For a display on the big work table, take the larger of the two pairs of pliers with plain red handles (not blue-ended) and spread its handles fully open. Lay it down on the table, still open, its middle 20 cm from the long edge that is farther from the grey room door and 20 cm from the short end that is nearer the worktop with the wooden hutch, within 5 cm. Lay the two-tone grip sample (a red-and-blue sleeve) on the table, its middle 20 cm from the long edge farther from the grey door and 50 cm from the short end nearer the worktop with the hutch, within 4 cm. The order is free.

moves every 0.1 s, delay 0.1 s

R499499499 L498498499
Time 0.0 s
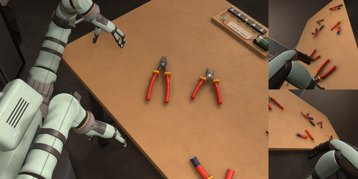C554 R480719356500600500598500482080t513490603i518589604m503590605e435679288 L478705444500600500402500518081t513510603i518411604m503410605e429717489

R499500499 L499499499
Re502498500 Le497498502
Re502493500 Le493495504
R498499499e502490500 L498499499e490492506
Re502489500 Le489491506
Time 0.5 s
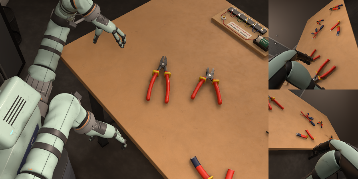C554 R480720356500600500598500482080t513490603i518589604m503590605e435676288 L478705444500600500402500518081t513510603i518411604m503410605e427715490

Re502488500 Le489490506
Re503488500 Le489489506
R500499499e503488500 L499498499e489489506
R499499499e502490501 L498498499e491491505
R498499499e501493501 Le493493503
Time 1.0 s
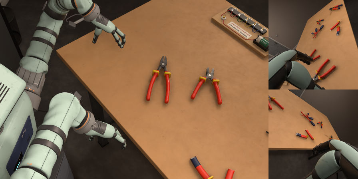C554 R480719356500600500598500482080t513490603i518589604m503590605e436670288 L478705444500600500402500518081t513510603i518411604m503410605e422710493

Re501496500 L498498499
hold
hold
hold
hold
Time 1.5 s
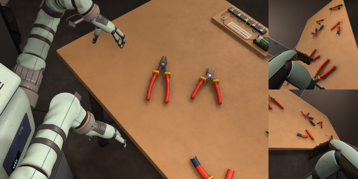C554 R480720356500600500598500482080t513490603i518589604m503590605e436668288 L478705444500600500402500518081t513510603i518411604m503410605e420708494

R498497499
L499499500
L503504504
L509511509
L516518515
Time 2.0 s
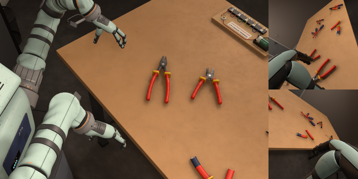C554 R480719356500600500598500482080t513490603i518589604m503590605e436668288 L480708446500600500402500518081t513510603i518411604m503410605e419710494

L521524519
L525529521
L528532522
L530534520
L531534517
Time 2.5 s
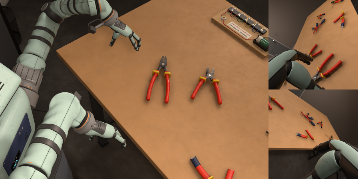C554 R480719356500600500598500482080t513490603i518589604m503590605e436668288 L495725458499600500402499518081t513510603i518411604m503410605e418717496

L532534513
L534534510
L536534504
L536533499
L535533497
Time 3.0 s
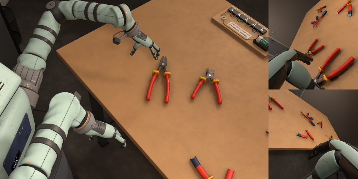C554 R480719356500600500598500482080t513490603i518589604m503590605e436668288 L515745462498600500402499518081t513510603i518411604m503410605e424709493

L534533497
L529531498500499498500
L523530497
L513524497
L504517499
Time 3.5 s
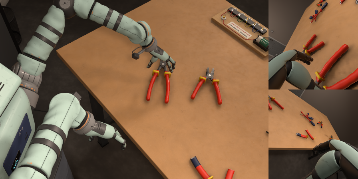C554 R480720356500600500598500482080t513490603i518589604m503590605e436668288 L529763461499600500402499518081t513510603i518411604m503410605e438693479

R498498500 L500508499
hold
hold
hold
hold
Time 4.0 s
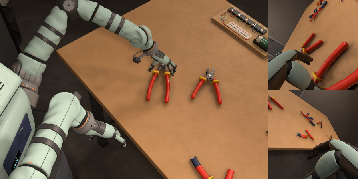C554 R480719356500600500598500482080t513490603i518589604m503590605e436668288 L529765461500600500402500518081t513510603i518411604m503410605e440694478

hold
L497497500
L496496499
hold
hold
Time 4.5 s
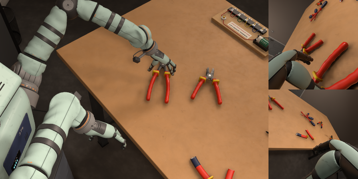C554 R480719356500600500598500482080t513490603i518589604m503590605e436668288 L529765461500600500402500518081t513510603i518411604m503410605e439694478

hold
L500506498
L501516497
L500522497
L499523498
L499518499
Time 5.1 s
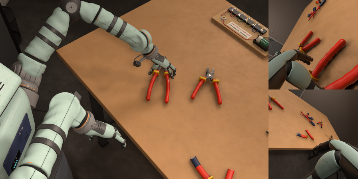C554 R480719356500600500598500482080t513490603i518589604m503590605e436668288 L530773460500600500402500518081t513510603i518411604m503410605e443695476

L499512499
L498505499
hold
L498498499
hold
Lt500498501i500502501m500503500
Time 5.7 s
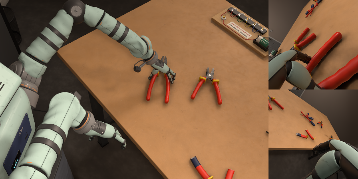C554 R480719356500600500598500482080t513490603i518589604m503590605e436668288 L530779460500600500402500518081t513510603i518411604m503411605e445696475

Lt500495501i500505501m500505500
Lt500496501m500505500
Lt500494500i500505500m500505500
Lt500499500i500505500m500505500
Li500505500m500505500
Li500499500m500505500
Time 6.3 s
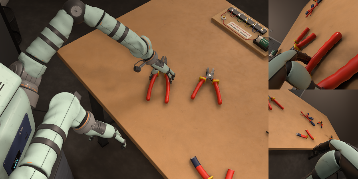C554 R480719356500600500598500482080t513490603i518589604m503590605e436668288 L530779460500600500402500518074t513506604i518419605m504419605e445696475

Li500499500m500505500
Lm500505500
Lm500505500
Lt500497501i500501500m500501500
Lt500485502i500509501m500504500
Lt501473501i500516501m500508499
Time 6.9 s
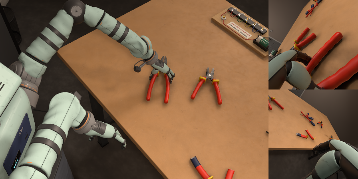C554 R480719356500600500598500482080t513490603i518589604m503590605e436668288 L530779460500600500402500518071t513506604i518419605m504424605e445696475

Lt501467499i499520500m500511498
Lt501475499i499517500m500510499
Lt501474497i499519499m500513498
hold
Lm500512498
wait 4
L498496498
hold
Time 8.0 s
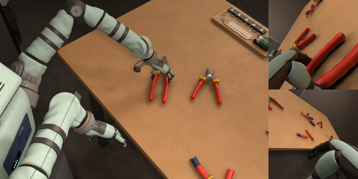C554 R480719356500600500598500482080t513490603i518589604m503590605e436668288 L530779460500600500402500518056t512496605i517426606m503428605e445696475

hold
L498489499
L497480499
L492471502500503500500
L485464507500506500500
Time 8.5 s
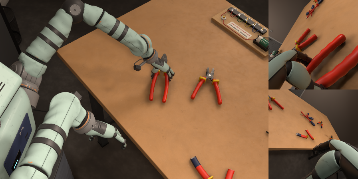C554 R480719356500600500598500482080t513490603i518589604m503590605e435668288 L529774461500600500402500518056t513496605i517426606m503428605e441695478

L472468517500507500500
L459478525500509500500
L453489527500511500500e450565541
L452496528500511500500
L452498529500510501500
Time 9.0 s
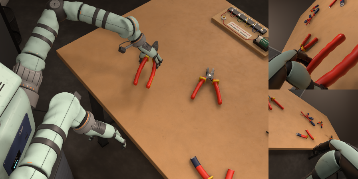C554 R480719356500600500598500482080t513490603i518589604m503590605e435668288 L511763473501600500406501534056t513496605i517426606m503429605e415721498

L452497528500510501500
L452497528501511501500
L453500529501511501500
L458510527500510501500
L465519522500509501500
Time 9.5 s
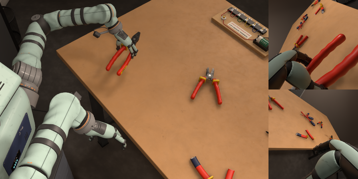C554 R480719356500600500598500482080t513490603i518589604m503590605e436668288 L486765489502600500414501552056t513496605i517426606m503429605e395739498

L477523513500507502500
L489523505501504501500
L496518500501502501500
L498511499
L499503499500500500500t500474497i501518499m501510499
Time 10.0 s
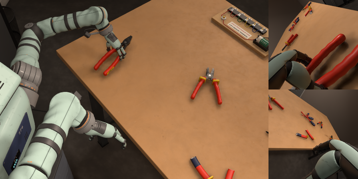C554 R480719356500600500598500482080t513490603i518589604m503590605e436668288 L479778494500600500419500559056t513496605i517426606m503429605e391746497

L498499499
hold
hold
L499498499t500480499i499513500m500508499
Lt500493500i500504500m500503500
Lt500501500i500499500m500499500
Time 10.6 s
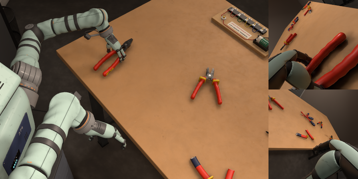C554 R480719356500600500598500482080t513490603i518589604m503590605e436668288 L478779494500600500419500559057t512497605i518426606m504428606e391746497

Lt500501500i500499500m500499500
Lt500501500i500498500m500498500
Lt500501500i500498500m500497500
Lt500505500i500494500m500493500
Lt501507500i500494500m500491500
hold
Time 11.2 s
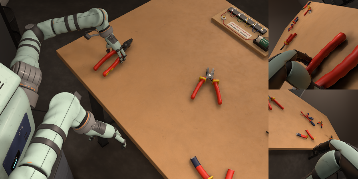C554 R480719356500600500598500482080t513490603i518589604m503590605e436668288 L479779494500600500419500559072t512504605i518418606m504420606e391746497

Lt501501500
L499497500t500499500
L499491500
L498485499
L496479496
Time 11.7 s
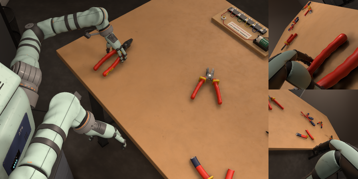C554 R480719356500600500598500482080t513490603i518589604m503590605e436668288 L478776494500600500419500559075t513505605i518417606m504417606e391745497

L494477494
L492484491
L491493491
L494497494
hold
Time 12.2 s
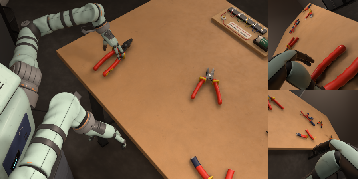C554 R480719356500600500598500482080t513490603i518589604m503590605e436668288 L475769491500600500419500559075t513505605i518417606m504417606e388742497

hold
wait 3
L499499499
hold
hold
hold
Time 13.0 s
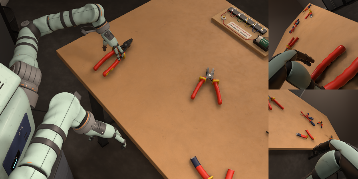C554 R480719356500600500598500482080t513490603i518589604m503590605e436668288 L475770491500600500419500559075t513505605i518417606m504417606e388742497

Lt502490500i500503500m500512500
Lt503480501i500516502m499514500
Lt503474501i501516502m499509502
Lt502479500i501514501m499508502
Lt502482499i500514500m500508502
Li499514499m500510501
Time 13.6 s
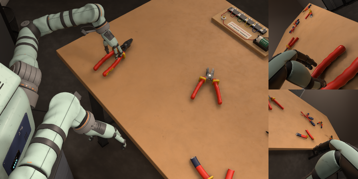C554 R480719356500600500598500482080t513490603i518589604m503590605e436668288 L475770491500600500419500559032t516478606i519435608m503431608e388742497

Li499513498m500511499
Li499511498m500512499
Lm501512498
Lt500499500m501510498
hold
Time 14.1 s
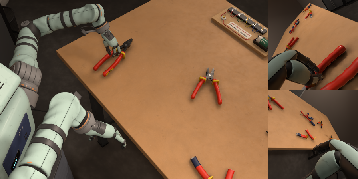C554 R480719356500600500598500482080t513490603i518589604m503590605e436668288 L475770491500600500419500559006t517469605i518452606m503449607e388742497

hold
L499505500500502500500
L498513501500503500500
L498514501
L499510500
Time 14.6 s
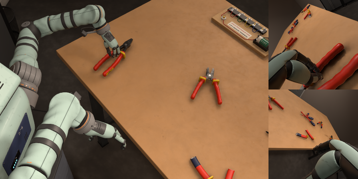C554 R480719356500600500598500482080t513490603i518589604m503590605e436668288 L475774491500600500421500561003t517469605i518453606m504453606e388744497

L499505499
hold
Lm499498501
Lm499497501
Lt496501500i500498500m500496501
Lt496507499i500492499m500490500
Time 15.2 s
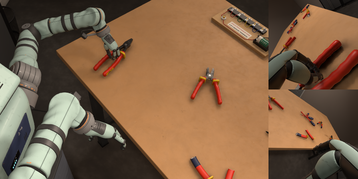C554 R480719356500600500598500482080t513490603i518589604m503590605e436668288 L475775491501600500421500561002t517469605i518453606m503455605e388745496

L499502500t496512499i500487499m500486500
Lt498517500i500484500m500474500
Lt499523499i500482500m501467500
Lt500528498i500482500m501464498
L500499499t500530497i500483500m501467496
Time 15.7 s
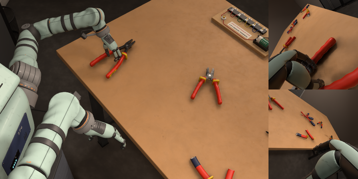C554 R480719356500600500598500482080t513490603i518589604m503590605e436668288 L475776491501600500421500561045t513488604i518432605m504428603e388746496

Lt501526495i500488500m501475495
Lt501519495i500493500m500484497
Lt499519495m499485498
L499499500
Lm499487499
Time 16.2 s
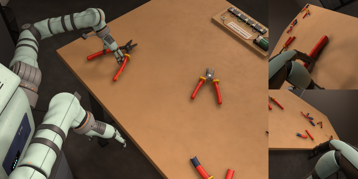C554 R480719356500600500598500482080t513490603i518589604m503590605e436668288 L475776491500600500421500561078t514505604i518416605m505413602e388746496

Lt498516494m499488499
L500500500t497516494m498488499
L499501500m499489499
Lt497512495m499490500
Lt498500500i500502500m500500501
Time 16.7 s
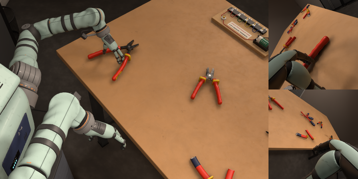C554 R480719356500600500598500482080t513490603i518589604m503590605e436668288 L475776491501600500421501561081t514508604i518416605m503412604e388746496

L500502500t499492502i500505501m500505501
Lt499485502i500508501m500507500
Lt500482502i500509501m500508500
Lt500504499i500495499m499500500
Lt500510498i500492499m500497500
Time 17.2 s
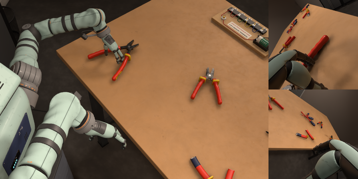C554 R480719356500600500598500482080t513490603i518589604m503590605e436668288 L475777491500600500421500561058t513493606i518425606m504420605e388746496

hold
hold
Lm500498500
L499497500t500498500i500502500m500502500
L499490499t500495500i500505500m500505500
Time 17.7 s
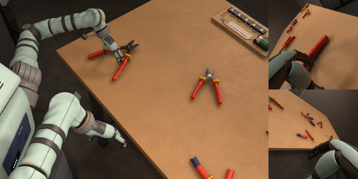C554 R480719356500600500598500482080t513490603i518589604m503590605e436668288 L475777491500600500421500561075t513504604i518417605m504417605e388746496

L502481497t500495500
L513476492t500495500i500504500m500505500
L526476486t500496500i500504500m500504500
L537480480t500493501i500504501
L544485476t500498500i500501500
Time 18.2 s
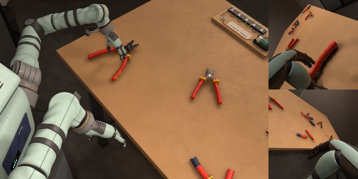C554 R480719356500600500598500482080t513490603i518589604m503590605e436668288 L484767487500600500421500561060t513497605i518424606m504424605e399737499

L547490475t500494500i500503500m500502500
L547492475t501486499i500509499m500505499
L541494478t500501500i500498500m500501500e540468493
L534495481t500506500i500497500m500499500
L530496483e531479490
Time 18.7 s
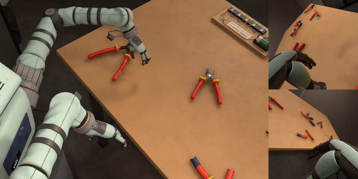C554 R480719356500600500598500482080t513490603i518589604m503590605e436668288 L509764474499600500421499562049t513489605i518428606m504427605e421720496

L529496485e530502492
L529497485e532523493
Re501501501 L530498482499499499500e534531491
L535498476498496499500
L540497468496491498500
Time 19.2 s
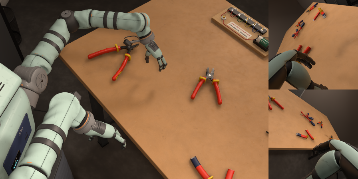C554 R480719356500600500598500482080t513490603i518589604m503590605e435668288 L526763466499600499420500560057t513495605i518426606m504426605e439729491

L540497462495488498500
L538496459495486498500
L535496456495485498500
L531497454494485498500
L526497451494486497500
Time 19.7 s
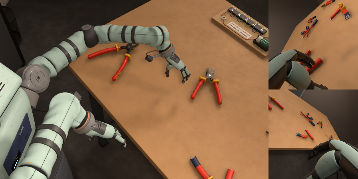C554 R480719356500600500598500482080t513490603i518589604m503590605e435668288 L547762445502599490408505538057t513495605i518426606m504426605e458735478

L522497449495486497500
L518497446494485498500
L513497445494485498500
L508497444494486498500
L505497443494486498500
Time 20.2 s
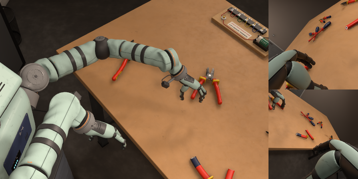C554 R480719356500600500598500482080t513490603i518589604m503590605e435668288 L558761417508598480401511510057t513496605i518426606m504426605e470737464

L502497443494485498500
L500497444494485498500
L500498444494486498500
L500499444494486499500
L499500445494485499500
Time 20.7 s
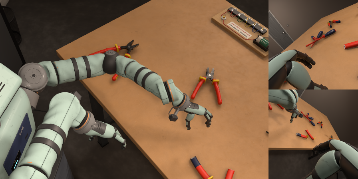C554 R480719356500600500598500482080t513490603i518589604m503590605e435668288 L560761387517595473403512481057t513496605i518426606m504426605e479740444

L499501445494485498500
L499504449495486498500
L499507456496488499500
L498510470497492499500
L498513486497495499500
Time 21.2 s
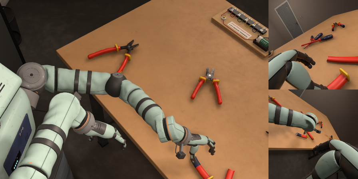C554 R480719356500600500598500482080t513490603i518589604m503590605e435668288 L561764360526592469411511456057t513496605i518426606m504426605e483741420

L499509496
hold
hold
L498499500
L498499500m500502500
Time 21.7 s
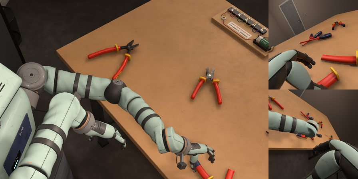C554 R480719356500600500598500482080t513490603i518589604m503590605e435668288 L561767357527591468412510454057t513496605i518426606m504426605e482743419

L499505501500499500500t500497500i500503500m500505500
L500513502501498500500
L500518502t500496500i500504500
L499520501t500497500i500504500m500502500e498506498
L499518500t500499500i500500499m500501500
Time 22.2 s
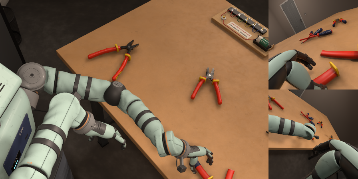C554 R480719356500600500598500482080t513490603i518589604m503590605e435668288 L561775358528591470413511452049t513492605i518430606m504431605e481746419

L498513500t500491499i500505499m500504499
L498507500t500498500i500501500m499500500
hold
Lt499502500m500498501
Lt498502500
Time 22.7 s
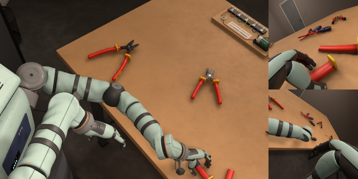C554 R480719356500600500598500482080t513490603i518589604m503590605e436668288 L561779358528591469413510452045t514489605i518432605m503431605e481747418

Lt498499500i500502500m500502500
Lt498495500i500505500m500505500
Lm500505500
Li500505500m500505500
Lt499495500i500505500m500505500
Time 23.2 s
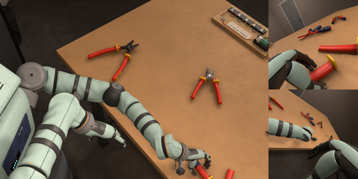C554 R480719356500600500598500482080t513490603i518589604m503590605e436668288 L561779358528591469413510452039t514488605i517437605m503436605e481747418

Li500505500m500505500
Lt499495500i500505500m500505500
Lt499495500i500505500m500505500
Lt499494500i500505500m500505500
Lt499494500i500505500m500506500
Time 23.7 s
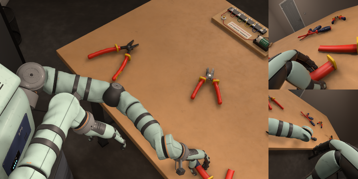C554 R480719356500600500598500482080t513490603i518589604m503590605e436668288 L561779358528591469413510452028t514485605i517444605m503444605e481747418

Lt498493500i500506500m500506500
Lt498493500i500506500m500506500
Lt499498500i500501500m500506500
Lt499499499m500504499
Lt500491498i500506498m500503498
Lt500486497i500509497m500504498
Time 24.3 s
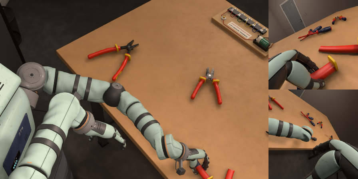C554 R480719356500600500598500482080t513490603i518589604m503590605e436668288 L561779358528591470413511452021t513482605i518448606m503448606e481747418

Lt501482496i500512497m500505498
Li499511496
hold
hold
L499494500
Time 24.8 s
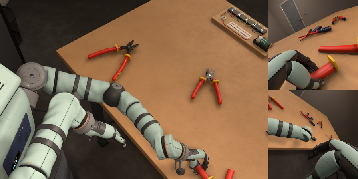C554 R480719356500600500598500482080t513490603i518589604m503590605e436668288 L561779358528591470413511452018t514480605i517449606m503448605e481747418

L498485501
L497474504500504500500t500486496i500510497
L494469511500508500500t500488497i500508498m500504499
L487472525500512500500
L482479538499516500500t501486497i499509497e494496556
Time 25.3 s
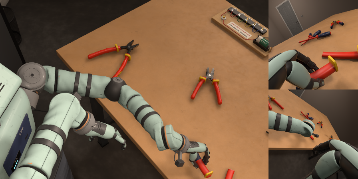C554 R480719355500600500598500482080t513490603i518589604m503590605e435668288 L560768361525591467409511460019t513480605i518449606m503448606e482745423

L479488545499517500500t501485496i499510496m501505497
L478495548500517501500t501484496i500511496
L478498548500518501500i500511496
L478498547500518501500m500505498
L478498546500518501500
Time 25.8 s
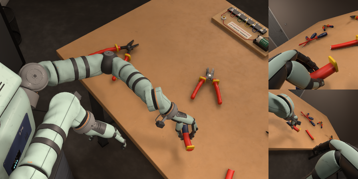C554 R480719356500600500598500482080t513490603i518589604m503590605e435668288 L548765386514591461401511490018t513480605i518449606m504448605e474744455

L478498547500518501500
L477499547500518501500
L477498547500517500500
L478498547500513500500
L478498547500508501500
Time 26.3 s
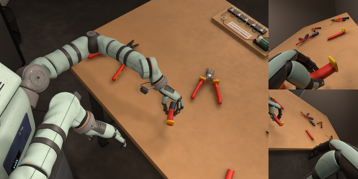C554 R480719356500600500598500482080t513490603i518589604m503590605e435668288 L536765412501591459403511522018t513480605i518449606m504448605e456739479

L477500546500504501500t502484495
L477503545
L480513540
L485522531
L491524518
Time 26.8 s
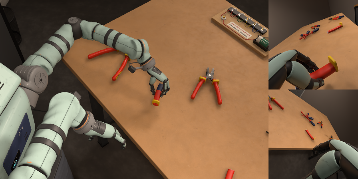C554 R480719356500600500598500482080t513490603i518589604m503590605e435668288 L524771437499591458404511527018t513480604i518449606m504448605e436732492

L496522507t502486497i499510497m500504499
L498517502t502487498i499509497
L498512500t502488498
L498505499
Li500509497m500503499
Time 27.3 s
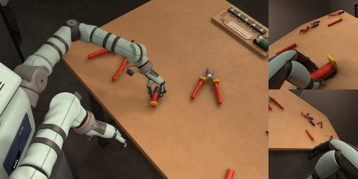C554 R480719356500600500598500482080t513490603i518589604m503590605e436668288 L523779439498591458404511527019t514480605i517449606m503449605e434736492

Lt501486497m500504499
Lt501485496i500510496
Lt501488497i499508497m500503499
Lt500496499i500503499m500501499
Lt500501500i500499500m500499500
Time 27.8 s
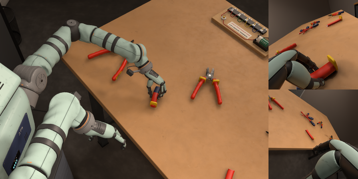C554 R480719356500600500598500482080t513490603i518589604m503590605e436668288 L523779439498591459404511527019t514480605i517449606m503449605e434736492

Lt500501500i500499500m500498500
Lt500502500i500498500m500497500
Lt500503500i500498500
L499500499t499506500i500493500m500492501
Lt498512500i500487500m500485501
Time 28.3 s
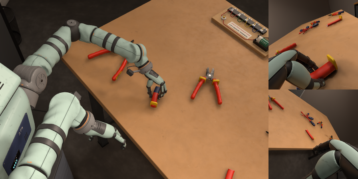C554 R480719356500600500598500482080t513490603i518589604m503590605e436668288 L523779439498591459404510527024t515482605i518444606m504445605e435736492

Lt498518499i500484499m500483500
Lt497519499i500489500m500482499
Lt496517499i500495500m500494500
Lt496512498i500499500m500501500
Lt496508499
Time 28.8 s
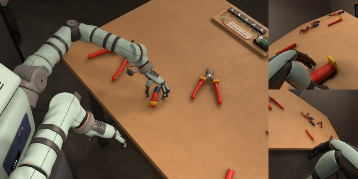C554 R480719356500600500598500482080t513490603i518589604m503590605e436668288 L523779439498591458404510527058t515498604i518429606m503427605e435736492

Lt495506499
Lt495503499
Lt495502499
Lt495501499
Lt494500500
Lt494498500
Lt494498500
Lt494497500
Lt494496500
Lt494495500
Lt494495500
L500499500t494494500
L500493500t494494500
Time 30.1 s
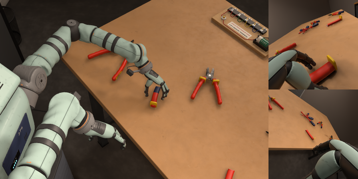C554 R480719356500600500598500482080t513490603i518589604m503590605e436668288 L523779439498591459404510527055t513497604i518430605m503429605e435736492

L499483500t495495500
L498469499t501498500
L498459498t504500500
L498451498
L499446499t503500500
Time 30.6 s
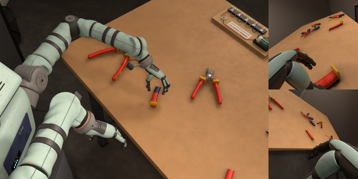C554 R480719356500600500598500482080t513490603i518589604m503590605e435668288 L523765439498591459404510527050t511492604i518430605m503429605e434726493

L499449499
L499454499
L498465500
L498476500
L499487499
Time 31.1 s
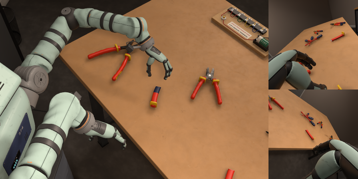C554 R480719356500600500598500482080t513490603i518589604m503590605e436668288 L523743439498591459404510527050t513492604i518429605m503429605e435719492

hold
hold
hold
hold
hold
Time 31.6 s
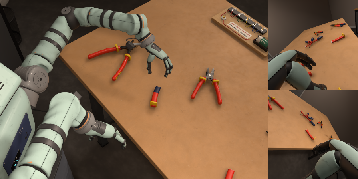C554 R480719356500600500598500482080t513490603i518589604m503590605e435668288 L523740439498591459404510527050t513492604i518429605m503429605e436718491

hold
hold
hold
hold
hold
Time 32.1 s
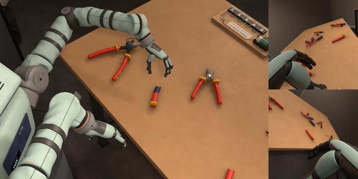C554 R480719356500600500598500482080t513490603i518589604m503590605e435668288 L523740439498591459404510527050t513492604i518429605m503429605e436718491

done
